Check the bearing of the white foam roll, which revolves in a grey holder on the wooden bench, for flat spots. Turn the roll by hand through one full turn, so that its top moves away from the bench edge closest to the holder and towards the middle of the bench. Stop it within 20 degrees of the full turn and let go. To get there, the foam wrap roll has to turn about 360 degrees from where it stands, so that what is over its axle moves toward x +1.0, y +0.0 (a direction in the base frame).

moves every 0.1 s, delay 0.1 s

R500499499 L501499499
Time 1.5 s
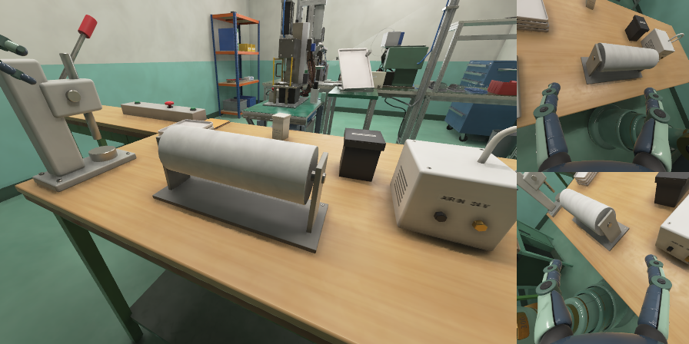C528 R547505282448560560585537538083t500451596i500549597e579527216 L423503324570559540568463437083t500550596i500451597e402504250

L507500498500499501500
L517502498501498504500
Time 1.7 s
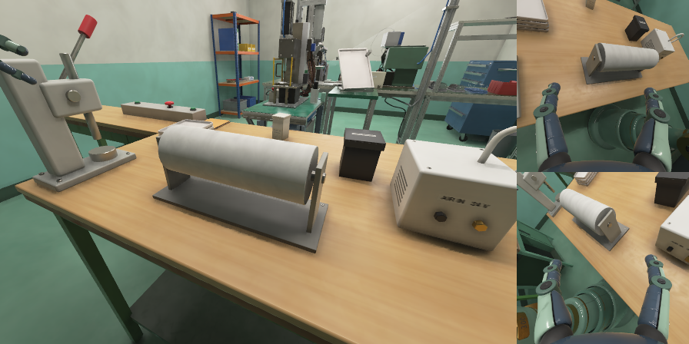C528 R547505282448560560585537537083t500451596i500549597e579527217 L423503324570559540568463437083t500550596i500451597e402504251

R501500498 L530506497502496507500
L541509497502493509500
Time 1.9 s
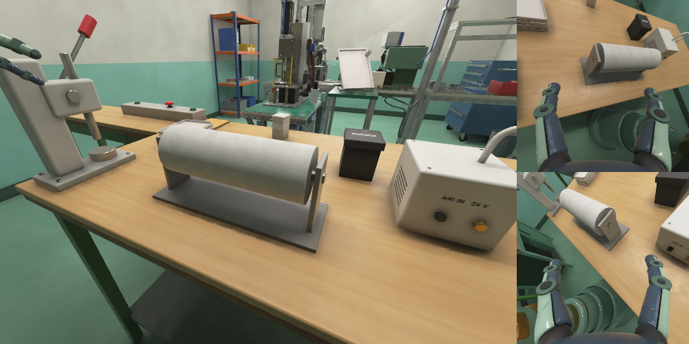C528 R547505282448560560585537538083t500451596i500549597e579527217 L428504324567562542571466438083t500550596i500451597e402504250

L547513497502492511500
L549516497502492511500
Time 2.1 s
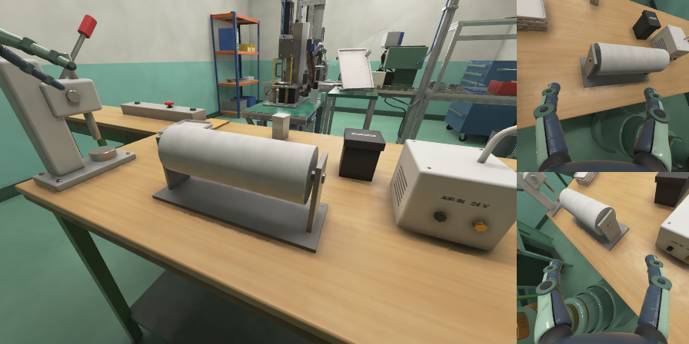C528 R547505282448560560585537538083t500451596i500549597e579527217 L437506324559566547577472442083t500550596i500451597e403505248

L548518497502493511500
L546521496502493511500
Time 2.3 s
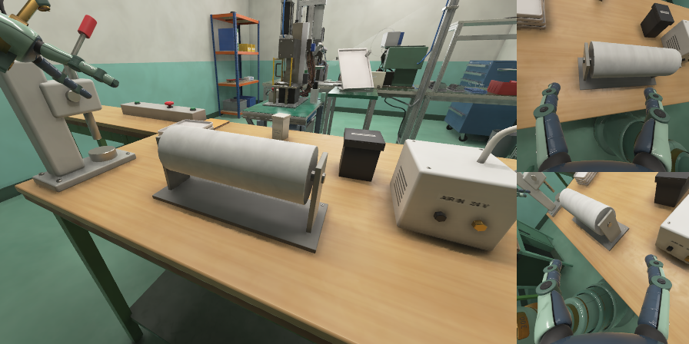C528 R547505282448560560585537538083t500450596i500549597e578527217 L447510324551570551582479446083t500550596i500451597e403505248

L544524496502492511500
L543526497502492511500
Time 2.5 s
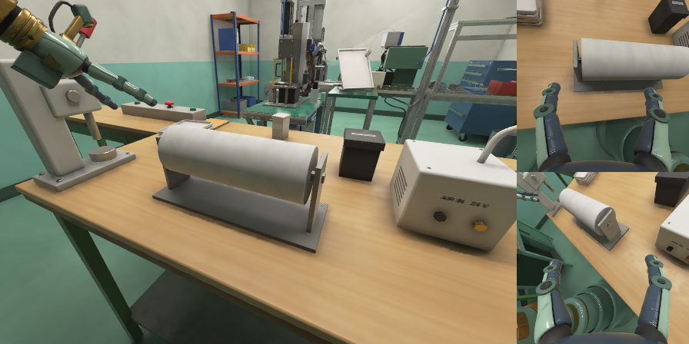C528 R547505282448560560585537538083t500450596i500549597e578527217 L457515323542573554586487450083t500550596i500451597e402503251

L536524498502493510500
L527520498501495508500
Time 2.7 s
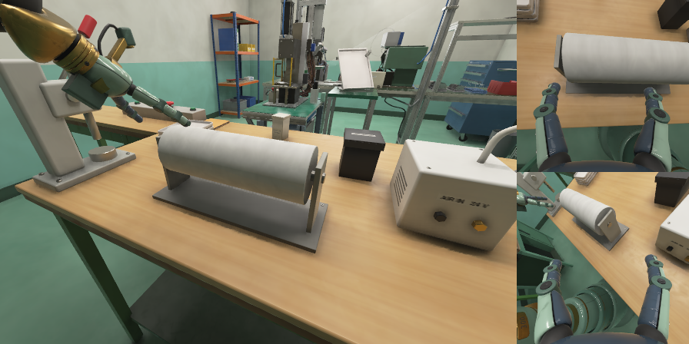C528 R547505282448560560585537538083t500450596i500549597e578527217 L466521323533575557589495455083t500550596i500451597e402500259

L515513498501496504500e504487526
L505505498
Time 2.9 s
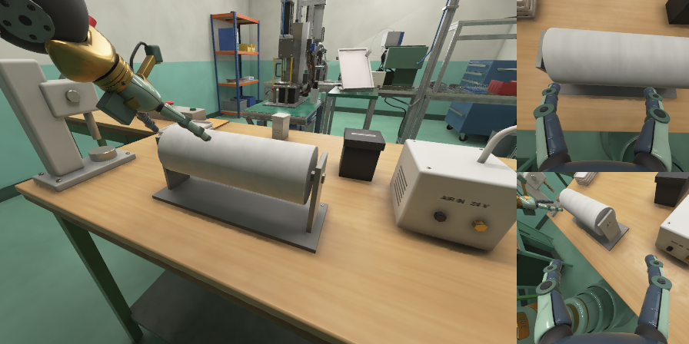C528 R547505282448560560585537537083t500450596i500549597e578527216 L470525323528576559591499458083t500550596i500451597e402497267

hold
hold
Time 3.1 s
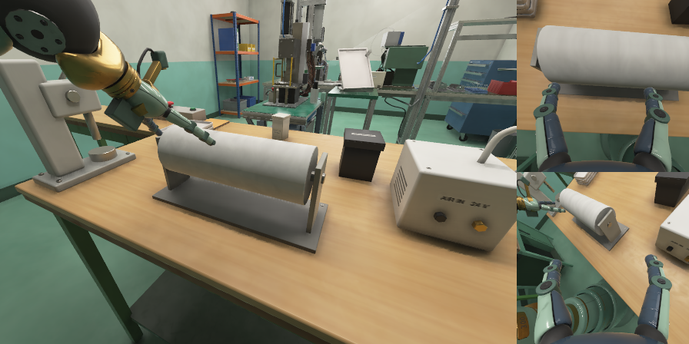C528 R547505282448560560585537538083t500450596i500549597e578527216 L471526323527576559591500459083t500550596i500451597e403496269

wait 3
L500499498
hold
hold
L499502499
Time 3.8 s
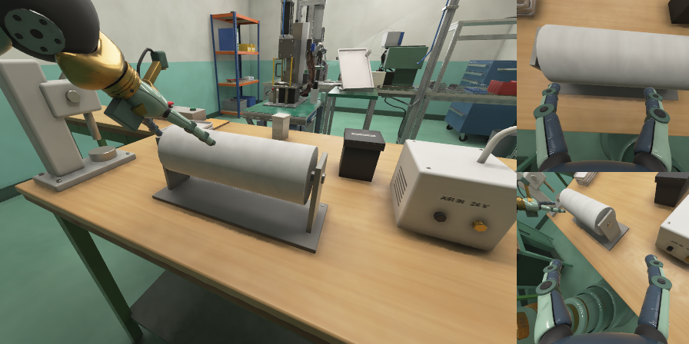C528 R547505282448560560585537538083t500450596i500549597e578527216 L471526323527576559591500459083t500550596i500451597e403496269

L499518498503500499500
L500534498506500498500
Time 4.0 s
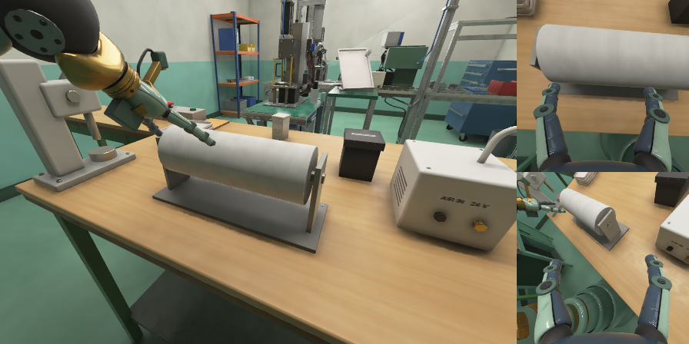C528 R547505282448560560585537538083t500450596i500549597e578527216 L471526323527576559591500459083t500550596i500451597e403496269

L501530502505500498500
L503517506503501499500
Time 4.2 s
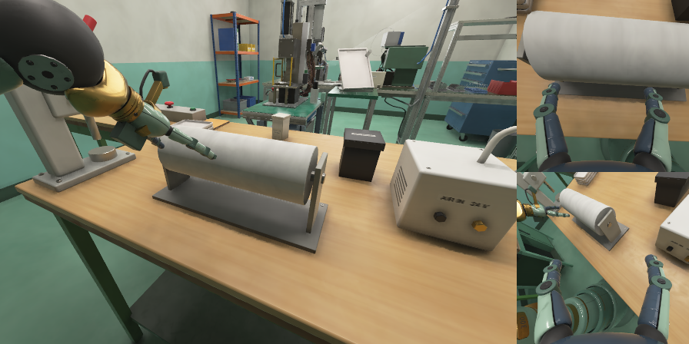C528 R547505282448560560585537538083t500450596i500549597e578527216 L471531322528574561591500459083t500550596i500451597e404501265

L504507508e505505506
L504502507e504502508
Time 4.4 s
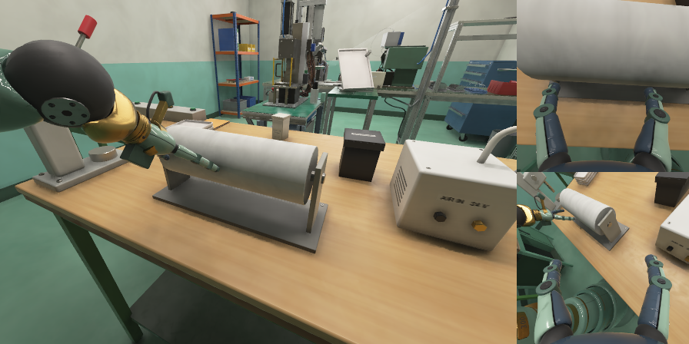C528 R547505282448560560585537538083t500450596i500549597e578527216 L471537324529572564591500459083t500550596i500451597e405504264

L502499504e502501506
hold
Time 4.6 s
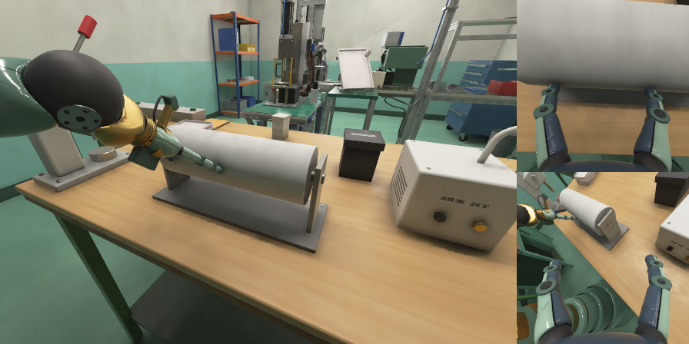C528 R547505282448560560585537538083t500450596i500549597e578528216 L472538325529572564591500458083t500550596i500450596e406505266

hold
hold
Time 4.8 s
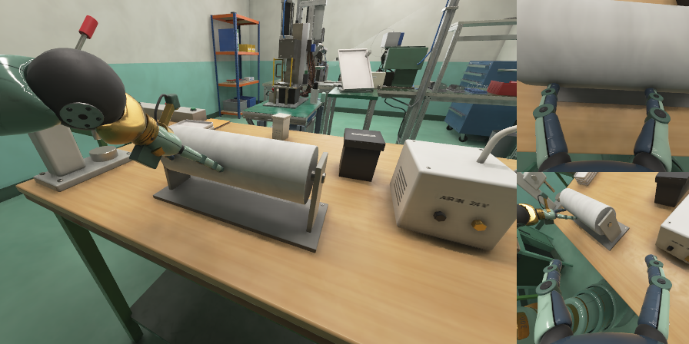C528 R547505282448560560585537538083t500450596i500549597e579528217 L472538326529572563591500458083t500550596i500450596e406505266

L501496503500500500500
L502493503499500501500i500501501
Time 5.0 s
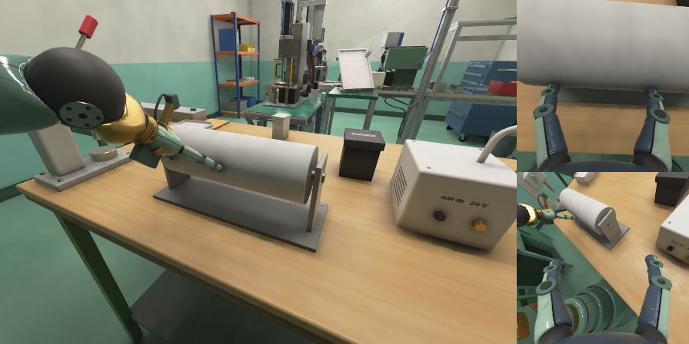C528 R547505282448560560585537538083t500450596i500549597e579527217 L472538326529572563591500458083t500550596i500450596e406505266

L502489505497500501500
L503487507496500502500t500499501i500502501
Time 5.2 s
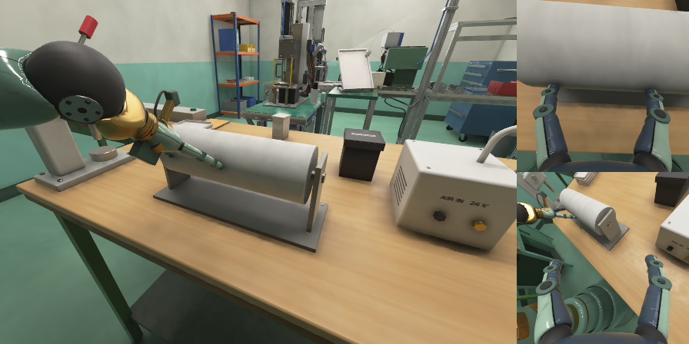C528 R547505282448560560585537538083t500450596i500549597e579527217 L472537326529572563591500458083t500550596i500450596e406504268

L504486509496499502500t500498501i500503501
L505487510496500502500
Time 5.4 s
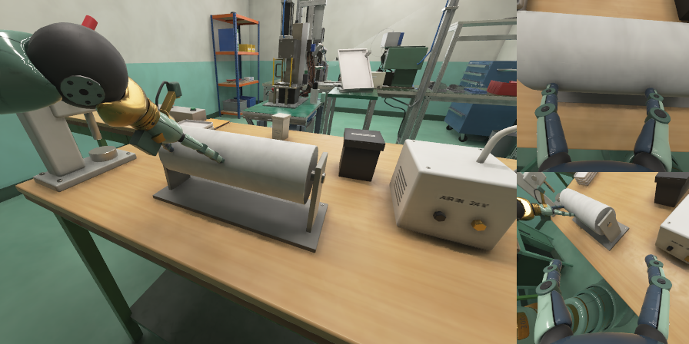C528 R547505282448560560585537538083t500450596i500549597e579527217 L473534327528574561591500458083t500550596i500449596e406502270

L505489512496500502500i500503501
L506491513496500502500i500504501
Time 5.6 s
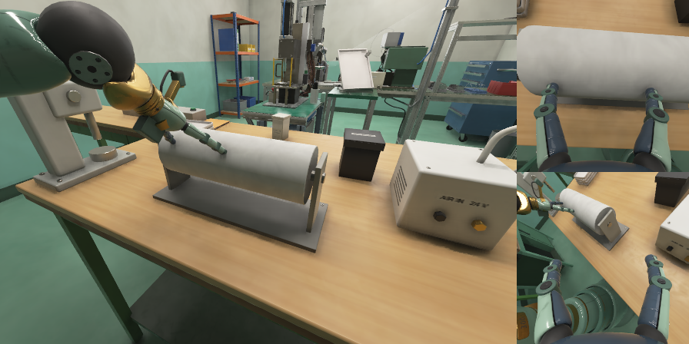C528 R547505282448560560585537538083t500450596i500549597e579527217 L474531328527576559591500459083t500551596i500449596e407502274

L506494514495499502500t500497501
L506496514495499502500
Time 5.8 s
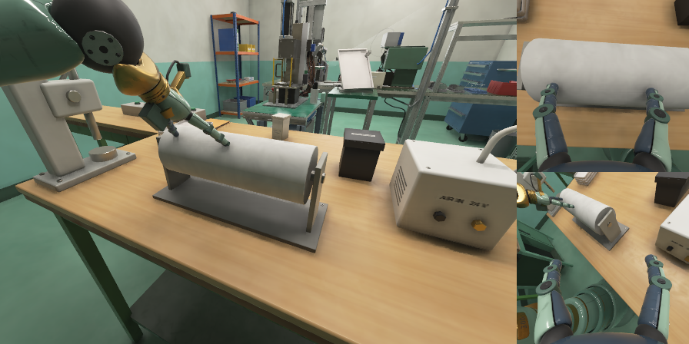C528 R547505282448560560585537538083t500450596i500549597e579527217 L475528331526578556591500458083t500551596i500449596e409502277

L507499514495500502500t500496502
L507501514496500502500t500495502i500505502
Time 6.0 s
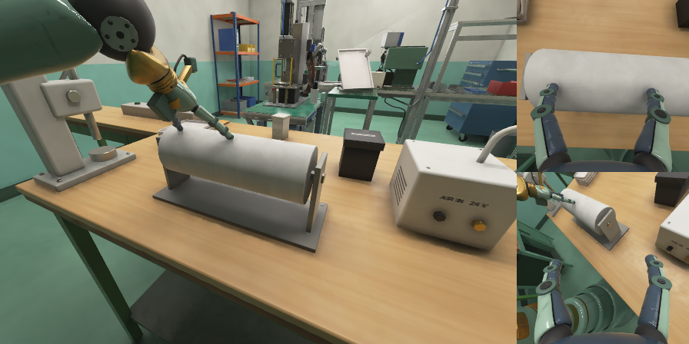C528 R547505282448560560585537538083t500450596i500549597e578527217 L476527334524581554591500459083t500552596i500449596e412503280

L505503511496500502500
L504504509496500502500
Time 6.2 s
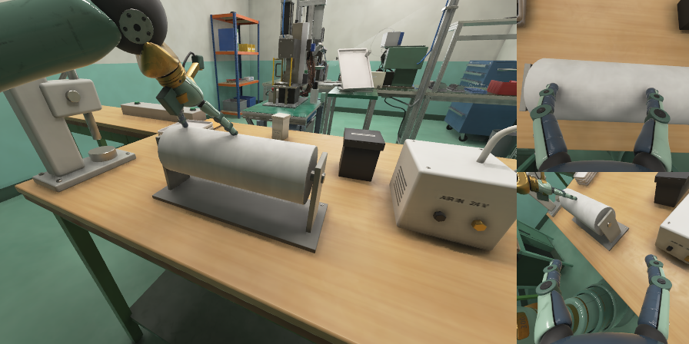C528 R547505282448560560585537538083t500450596i500549597e578527217 L478527338524582551591500458083t500551596i500449596e415505283

L503504506497500502500t500494502i500505503
L502504503i500506503
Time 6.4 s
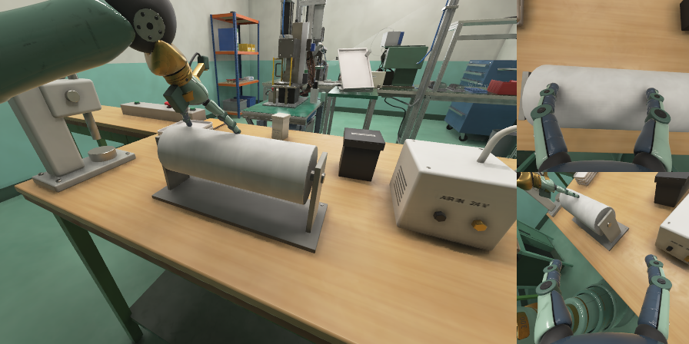C528 R547505282448560560585537538083t500450596i500549597e578527217 L478527339523584550591500458083t500551596i500450596e418506285

L501503500499500501500t500494502
hold
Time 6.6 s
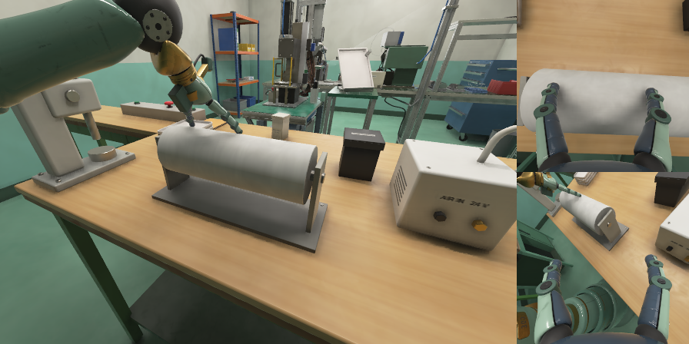C528 R547505281447560560585537538083t500450596i500549597e578527216 L479527341522585549591500459083t500551596i500450597e419507286

L499502498
Lt500494502
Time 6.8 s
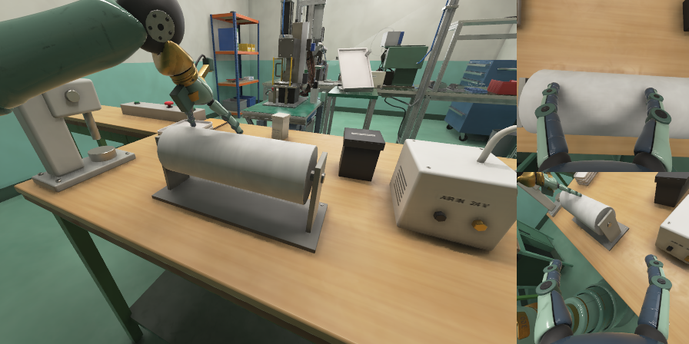C528 R547505281448560560585537538083t500450596i500549597e578527216 L479527341522585548591500459083t500550596i500450597e419507286

L499501498i500506502
L500496500
L500490500500500500500
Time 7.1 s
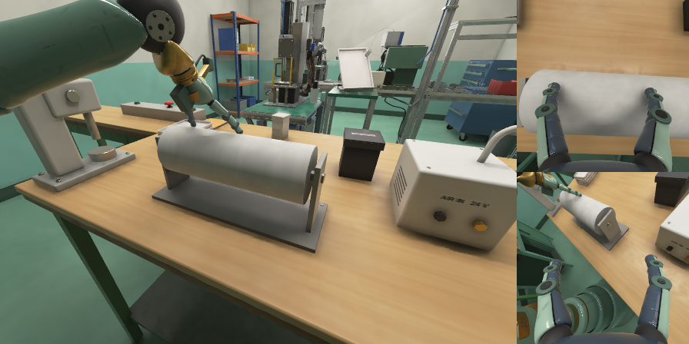C528 R547505281448560560585537538083t500450596i500549597e578527216 L479527341522585548591500459083t500549596i500451597e419507286

L495485491503500499500t500498501i500501500
L489486478505500498500t500503499i500497499
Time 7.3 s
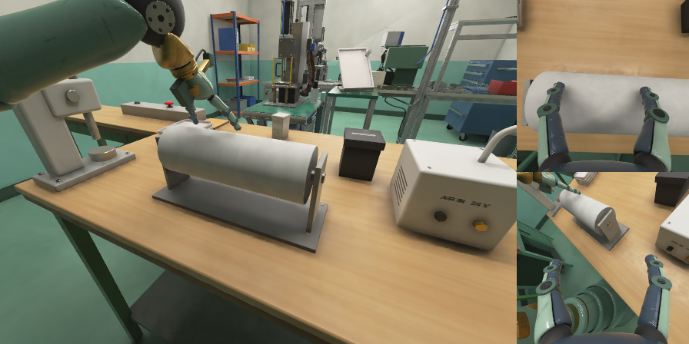C528 R547505281448560560585537538083t500450596i500549597e578527216 L479525341522585548591500459078t500545598i500455598e420506287

L486495470506500497500t500505499i500496499e469477479
L486505469507500497500i500496499e468470476
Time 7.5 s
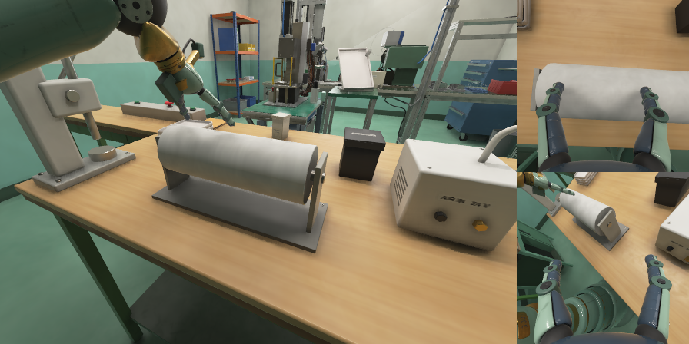C528 R547505281448560560585537538083t500450596i500549597e578527216 L477522336523582552591500459082t500547597i500454598e415504284

L487513470507500497500t500502499i500498499e472472475
L489525473508500496500e481492470
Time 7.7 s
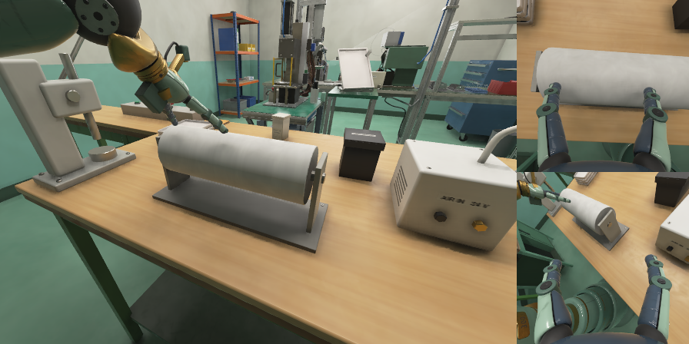C528 R547505281448560560585537538083t500450596i500549597e578527216 L474524331525580555591500459083t500549597i500451597e408497279

L491535478508500496500e490515465
L495530489506500497500e499520476
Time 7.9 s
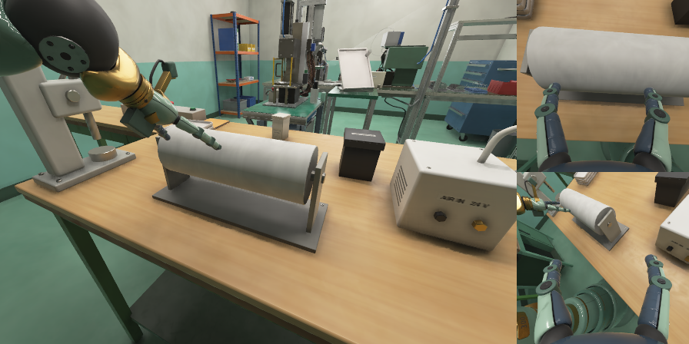C528 R547505282448560560585537538083t500450596i500549597e578527216 L472530325528574561591500459083t500549596i500451597e404495273

L501517501503500499500
L504507507
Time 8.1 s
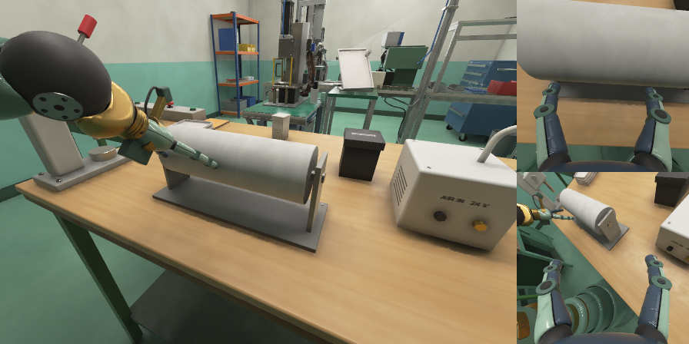C528 R547505282448560560585537538083t500450596i500549597e579527217 L471536324529572564591500459083t500550596i500451597e403499267

L504502507
L502497504
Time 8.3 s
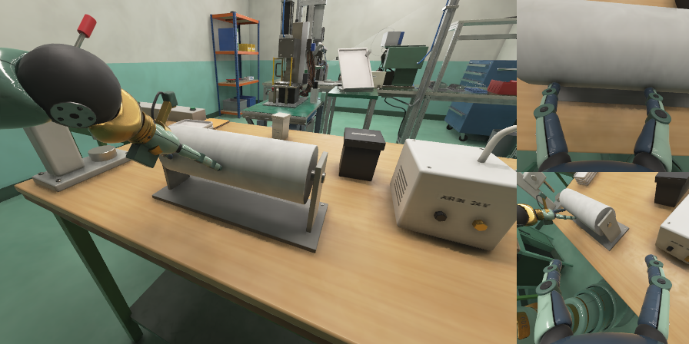C528 R547505282448560560585537538083t500450596i500549597e579527217 L472537325529571564591500459083t500550596i500451597e404501267

L501493503499500501500
L502490505497500502500
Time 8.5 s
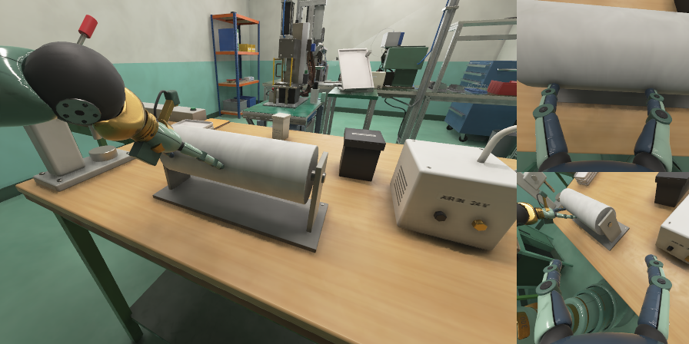C528 R547505282448560560585537538083t500450596i500549597e579527217 L473537326529571564591500458083t500550596i500450596e405501268

L503487507496500502500t500499501
L503486508496500502500
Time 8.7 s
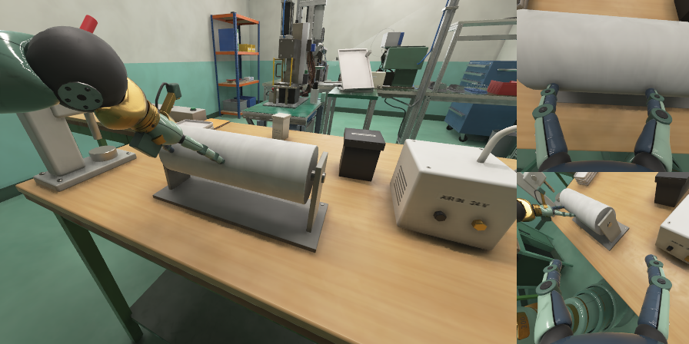C528 R547505282448560560585537537083t500450596i500549597e579527217 L473534327528574562591500458083t500551596i500450596e405500270

L504487510495500502500t500498501i500502501
L505489511495500502500
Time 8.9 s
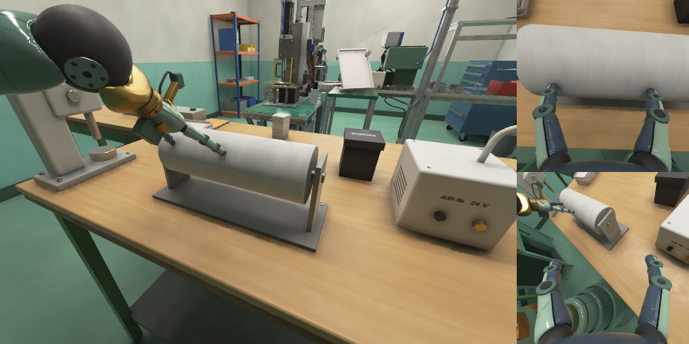C528 R547505282448560560585537537083t500450596i500549597e579527217 L474531329527576559591500458083t500551596i500450596e406499273

L505491511496500502500i500502501
L505493512496500502500i500503501
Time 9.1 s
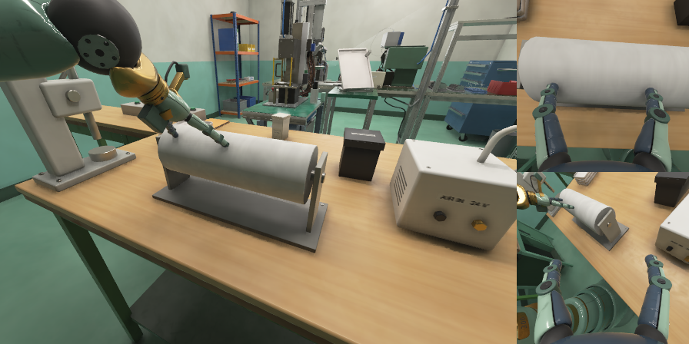C528 R547505282448560560585537537083t500450596i500549597e579527217 L474529330526578557591500458083t500551596i500449596e407499276

L506495513495500502500t500497501
L506498514495500503500i500503501
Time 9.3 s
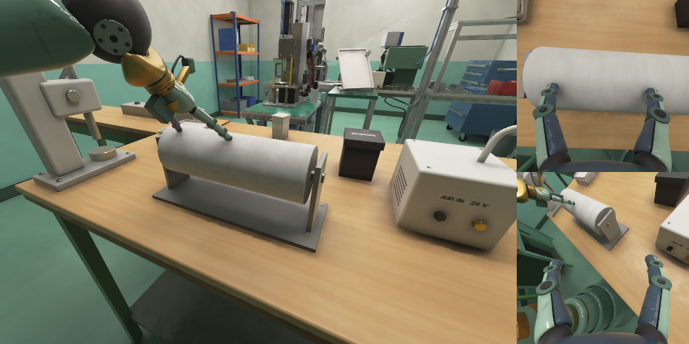C528 R547505282448560560585537538083t500450596i500549597e578527217 L476527334525580555591500458083t500551596i500450596e410500279

L506500513495500503500
L505502511496500502500
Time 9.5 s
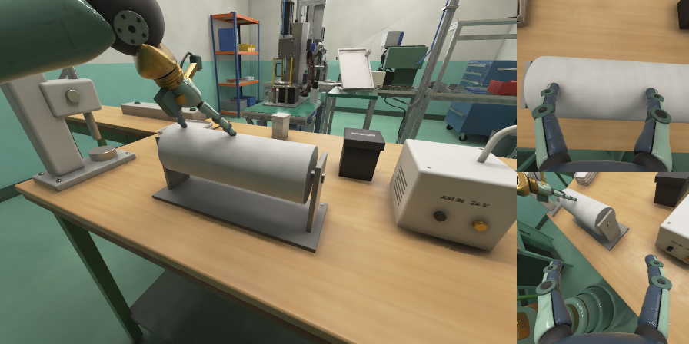C528 R547505282448560560585537538083t500450596i500549597e578527217 L477527336524582553591500458083t500551596i500450596e413502282

L505503509497500501500t500496502i500503502
L503503506497500501500
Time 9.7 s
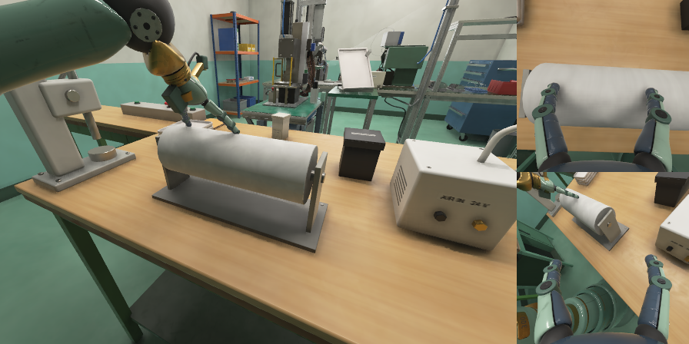C528 R547505282448560560585537538083t500450596i500549597e578527217 L478527339523584550591500459083t500551596i500450596e416504284

L502501504
L502496503499500501500
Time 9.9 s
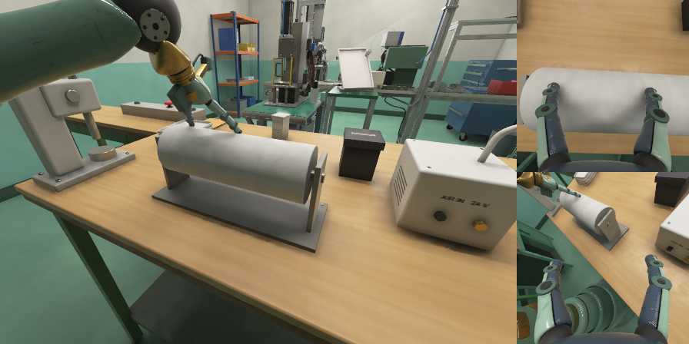C528 R547505282448560560585537538083t500450596i500549597e578527216 L479527340522584549591500458083t500550596i500450597e418505286

L501490501i500503501
L495486491503500499500t500500499i500500499
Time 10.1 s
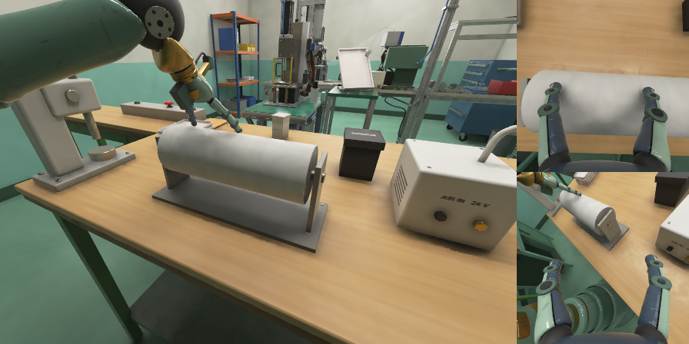C528 R547505281448560560585537538083t500450596i500549597e578527216 L479527341522585548591500458083t500548597i500452598e419505287

L489486478505500498500t500502499i500498499
L486495470506499497500e471478479
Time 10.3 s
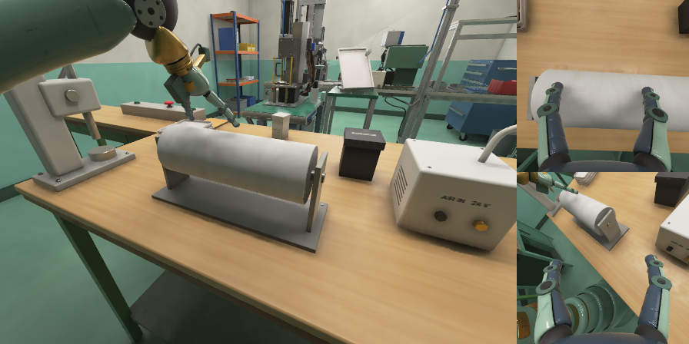C528 R547505281448560560585537538083t500450596i500549597e578527216 L478523339523583550591500458083t500547597i500453598e417504286

L486505469507499497500
L487513470507500497500
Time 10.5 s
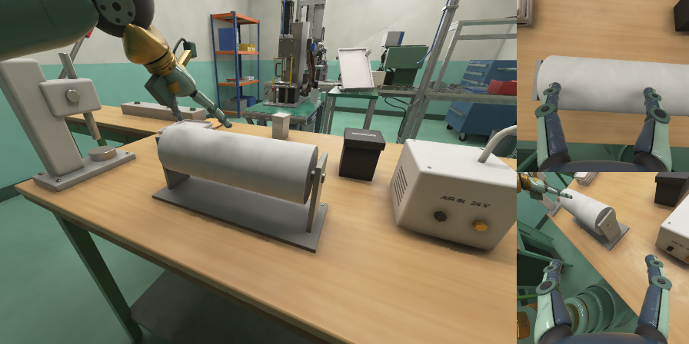C528 R547505281448560560585537538083t500450596i500549597e578527216 L476523334524581553591500459083t500549597i500451597e411499282

L490525473508501496500
L492535478508501496500
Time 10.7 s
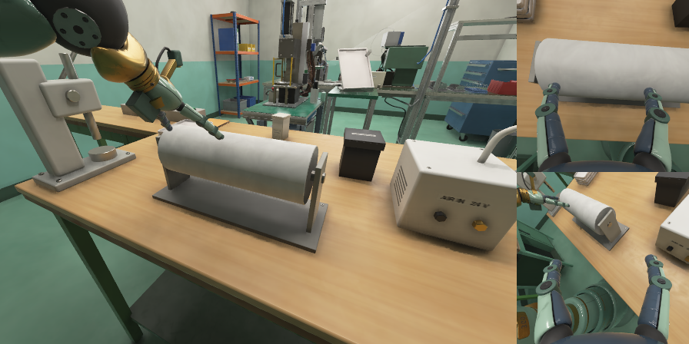C528 R547505282448560560585537538083t500450596i500549597e578527216 L473526327526577559591500459083t500550596i500451597e405494276

L495530489506500497500
L500517501
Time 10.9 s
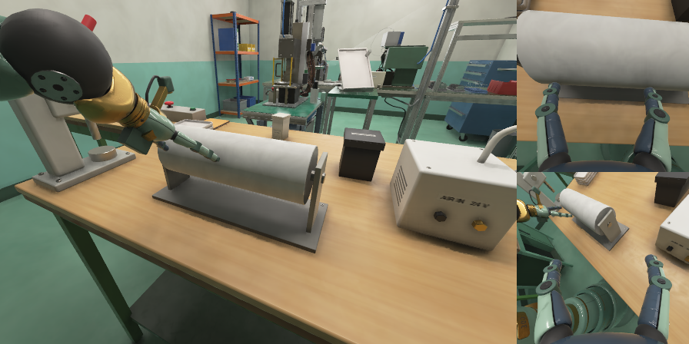C528 R547505282448560560585537538083t500450596i500549597e578527216 L471534323529573563591500458083t500550597i500451597e403496269

L503507507501500500500
L504502507
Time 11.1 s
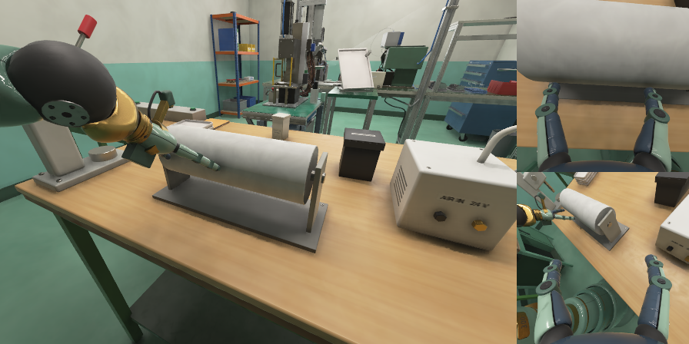C528 R547505282448560560585537538083t500450596i500549597e578527217 L472537324529571564591500459083t500550597i500451597e404500267

L503497504499500501500
L502493504498500501500
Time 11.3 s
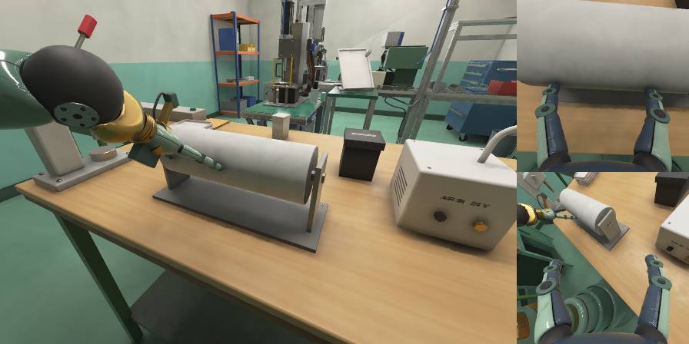C528 R547505282448560560585537538083t500450596i500549597e579527217 L472537325529571564591500458083t500550596i500450597e405501268

L502490505497500501500
L503487507497500502500i500502500
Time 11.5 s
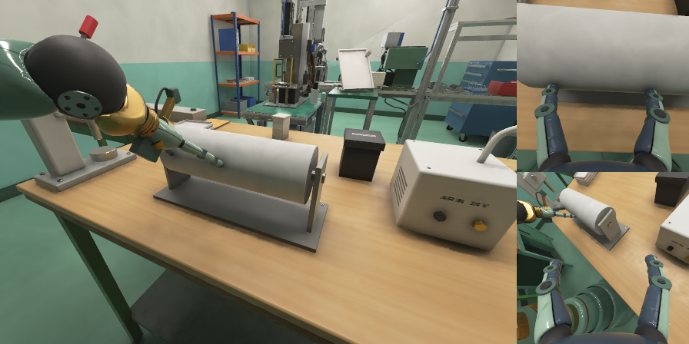C528 R547505282448560560585537538083t500450596i500549597e579527217 L473535326529573562591500458083t500550596i500449596e405501270

L503487509496500502500
L504488510495499502500
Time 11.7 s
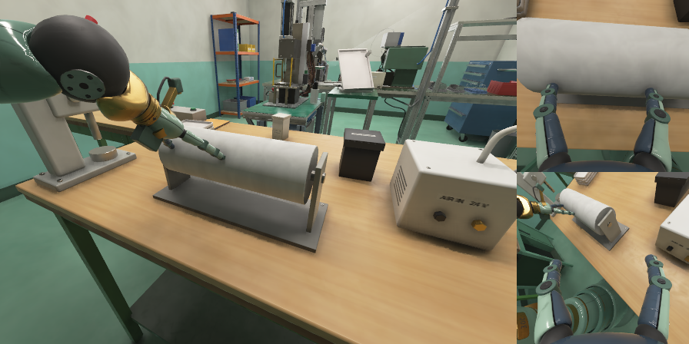C528 R548505282448560560585537537083t500450596i500549597e579527217 L473532328528575560591500458083t500551596i500449596e405499272

L505489511495499502500i500503501
L506490511496500502500t500498501
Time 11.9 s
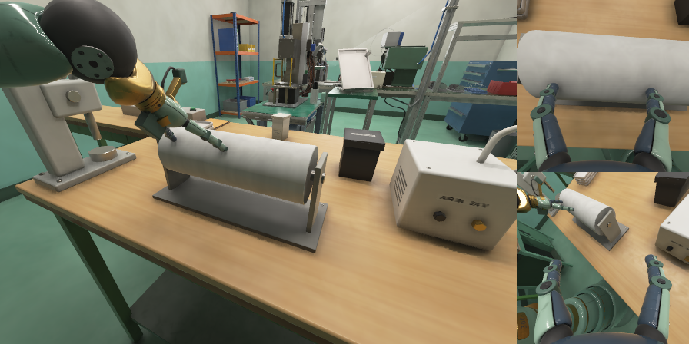C528 R547505282448560560585537537083t500450596i500549597e578527217 L474530330526577558591500459083t500551596i500450596e406499275

L506493512496500502500
L506495513495500502500t500497501i500503502
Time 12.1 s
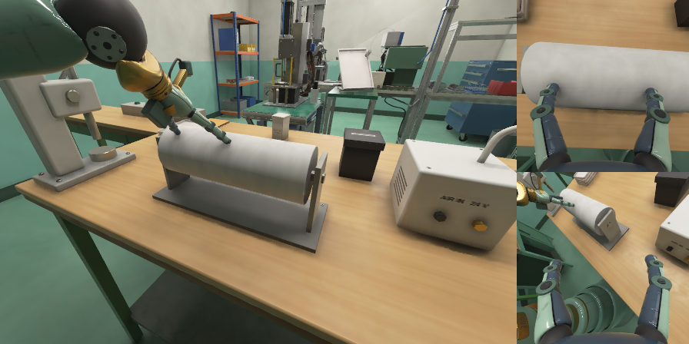C528 R547505282448560560585537538083t500450596i500549597e578527217 L475528332525579556591500458083t500551596i500450596e409500278

L506497513495500503500
L506499513496500503500
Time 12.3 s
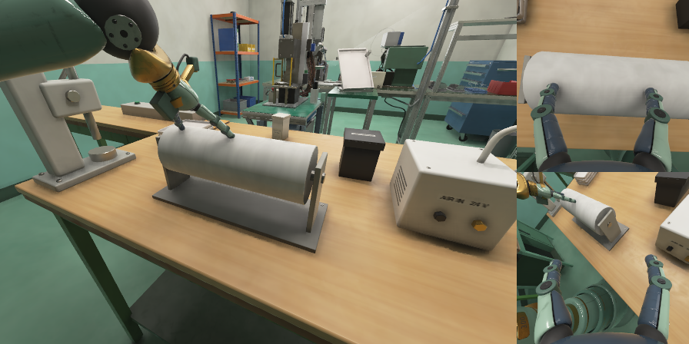C528 R547505282448560560585537538083t500450596i500549597e578527217 L477527335524581553591500458083t500550596i500450596e411501281

L505501511496500502500
L504502509497500501500i500503501
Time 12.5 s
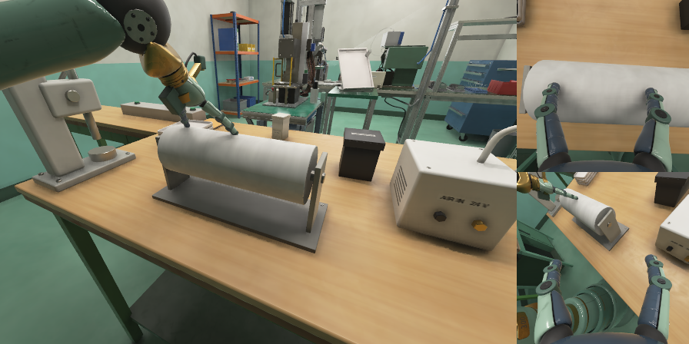C528 R547505282448560560585537538083t500450596i500549597e578527216 L478527338523583551591500459083t500550596i500450597e415503283

L503502506497500501500t500497501
L502502503
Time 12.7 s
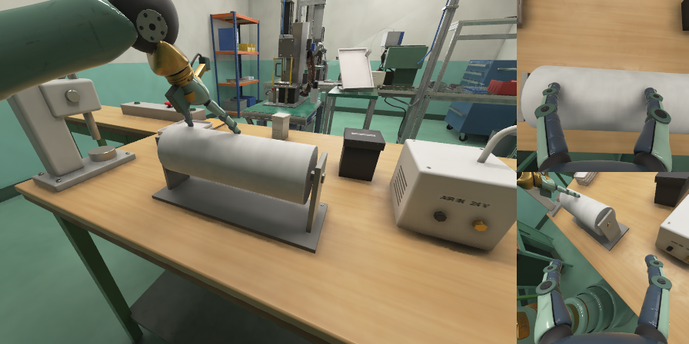C528 R547505282448560560585537538083t500450596i500549597e578527216 L478527340522584549591500459083t500550596i500451597e417505285

L501501501
hold
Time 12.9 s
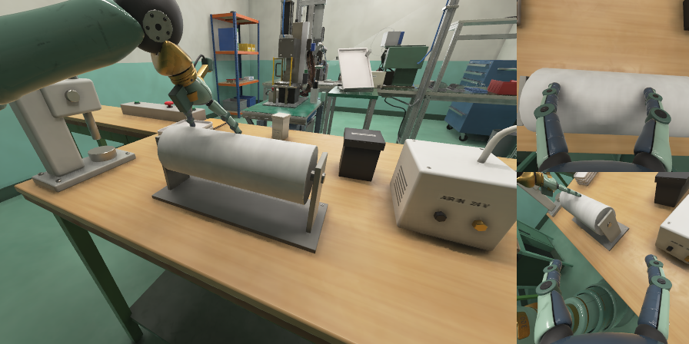C528 R547505281448560560585537538083t500450596i500549597e578527216 L479527341522585548591500459083t500549596i500451597e418505286

hold
L501501500499500501500
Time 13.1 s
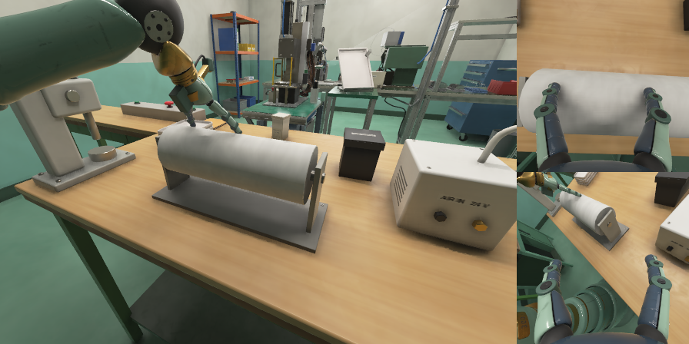C528 R547505281448560560585537538083t500450596i500549597e578527216 L479528341522585548591500459083t500549596i500451597e419505286

L501502502t500499501
L502503503499500501500
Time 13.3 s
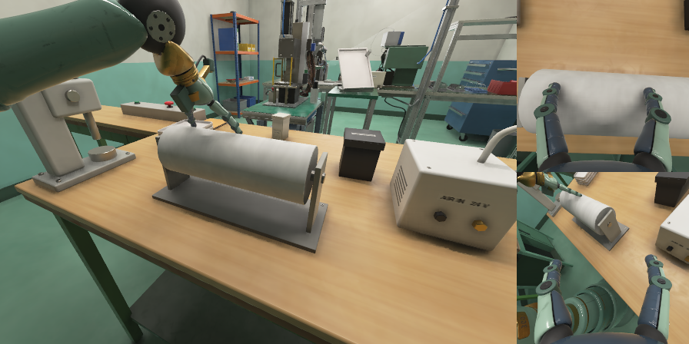C528 R547505281448560560585537538083t500450596i500549597e578527216 L479528341521585547591500459083t500549597i500451597e419506286

L502503503498500501500
L501503502
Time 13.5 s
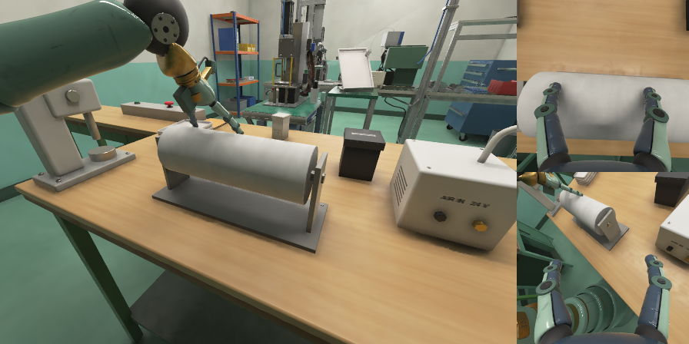C528 R547505281448560560585537538083t500450596i500549597e578527216 L480528342521586547591500459083t500549597i500452597e420506287

L501503501
hold
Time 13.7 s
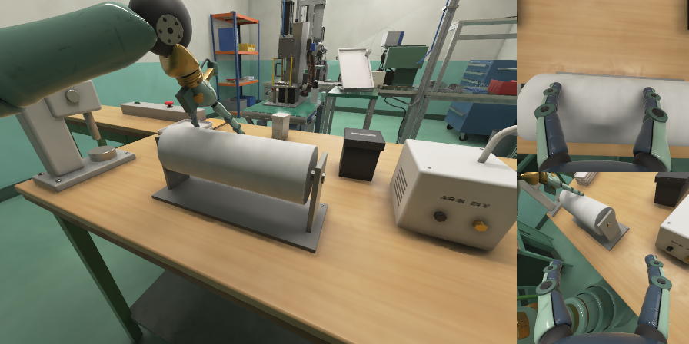C528 R547505281448560560585537538083t500450596i500549597e578527216 L480529343521586546591500459083t500549597i500452597e421507288

Lt500500499i500501501
Li500501500
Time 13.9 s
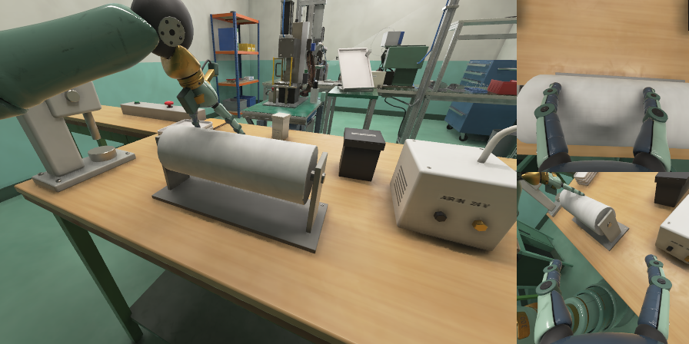C528 R547505281448560560585537538083t500450596i500549597e578527216 L480529343521586546591500459083t500549597i500452597e421507288

L499500499
Li500501500
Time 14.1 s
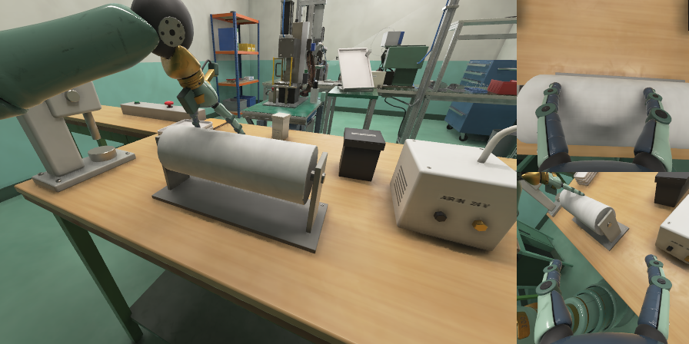C528 R547505281448560560585537538083t500450596i500549597e578527216 L480529343521586546591500459083t500549596i500451597e421507288

L500499499
L501495502i500500501
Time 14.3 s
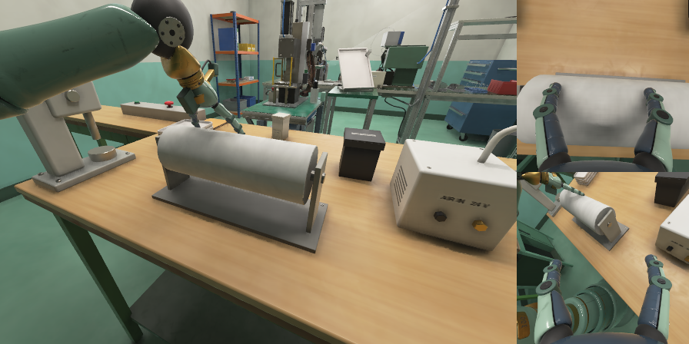C528 R547505281448560560585537538083t500450596i500549597e578527216 L480529343521587546591500459083t500549596i500452597e421507288

L503490505t500500501i500499500
L504486507501500500500
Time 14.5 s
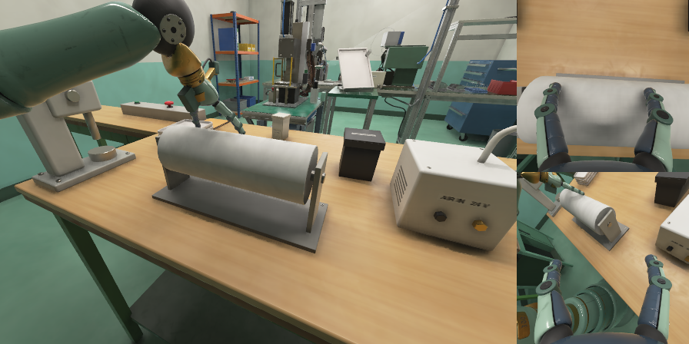C528 R547505281448560560585537538083t500450596i500549597e578527216 L481528344521587546591500459083t500549596i500451597e422507288

L503483506502500499500
L502476504504500498500
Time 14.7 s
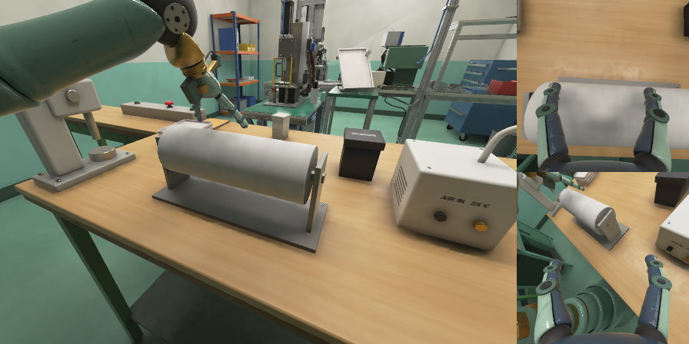C528 R547505281448560560585537538083t500450596i500549597e578527216 L482525346521586546591500459083t500549597i500451597e423507290

L501468500506500497500
L499465496506500497500e495487504
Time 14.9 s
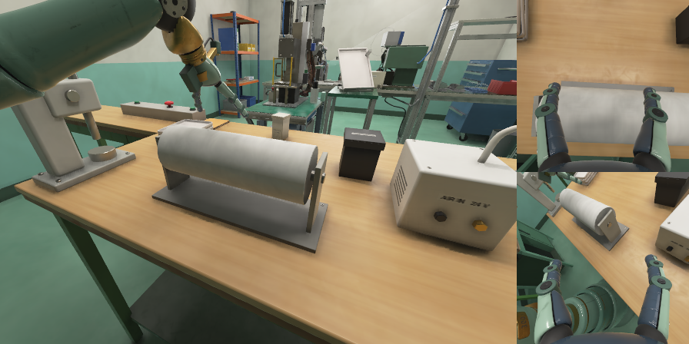C528 R547505281448560560585537538083t500450596i500549597e578527216 L482520347522584549591500459083t500549597i500451597e424506291

L497466493506500498500
L496473492505500498500
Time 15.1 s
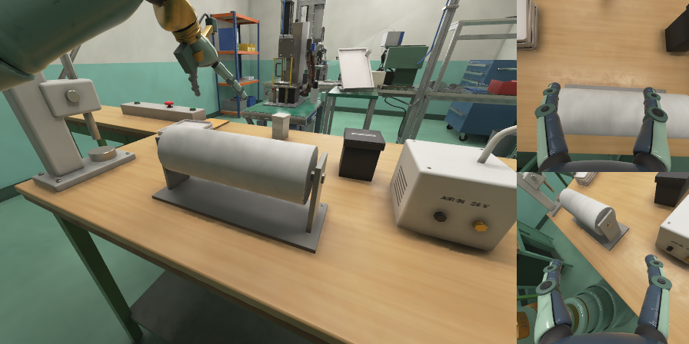C528 R547505281448560560585537538083t500450596i500549597e578528216 L482512346524582553591500459083t500549597i500451597e423503292

L497481493503500498500
L498489495502500499500
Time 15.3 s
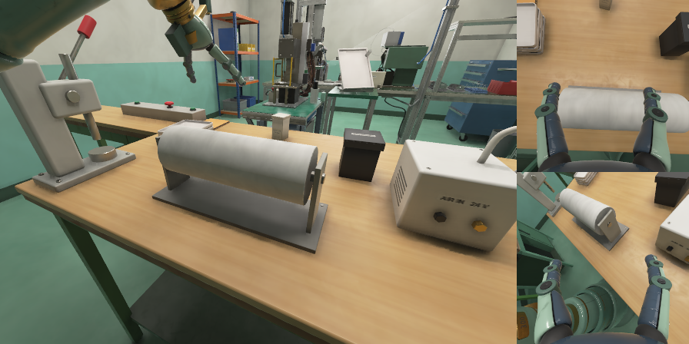C528 R547505281448560560585537538083t500450596i500549597e578527216 L481507345525579555591500459083t500549597i500451597e421501292

hold
L500499499
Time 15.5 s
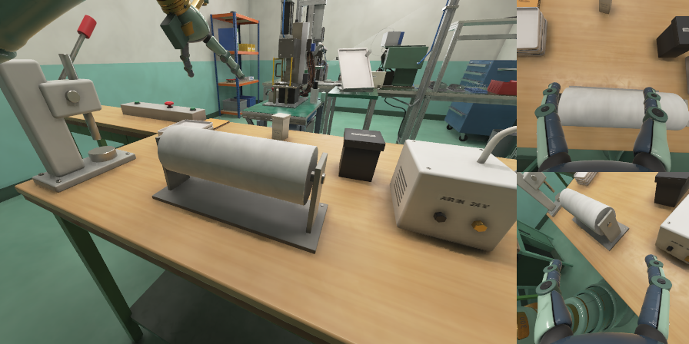C528 R547505281448560560585537538083t500450596i500549597e578527216 L481506344525579556591500459083t500549597i500451597e421500292

hold
hold
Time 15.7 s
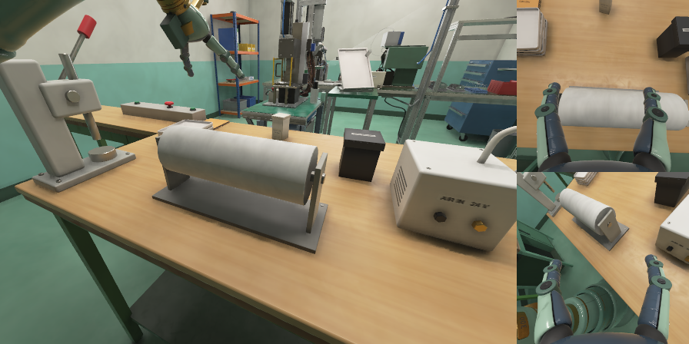C528 R547505281448560560585537538083t500450596i500549597e578527216 L481506344525579556591500459083t500549597i500451597e421500292

hold
hold
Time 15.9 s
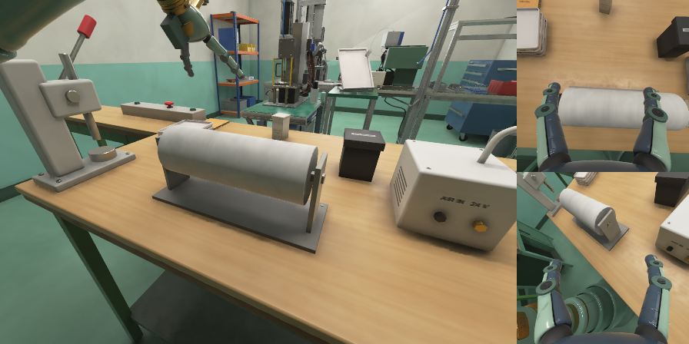C528 R547505281448560560585537538083t500450596i500549597e578527216 L481506344525579556591500459083t500549597i500451597e421500292

hold
hold
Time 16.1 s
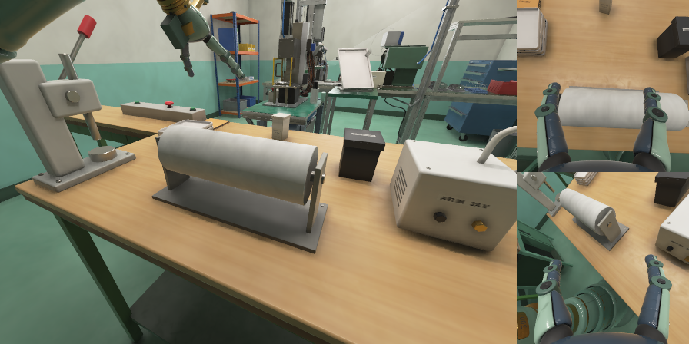C528 R547505281448560560585537538083t500450596i500549597e578527216 L481506344525579556591500459083t500549597i500451597e421500292

hold
hold
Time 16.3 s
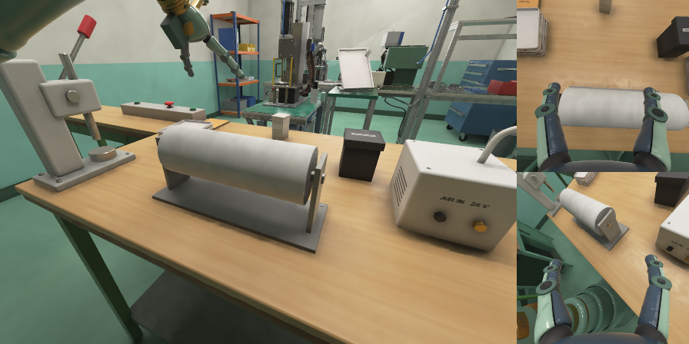C528 R547505281448560560585537538083t500450596i500549597e578527216 L481506344525579556591500459083t500549597i500451597e421500292

done
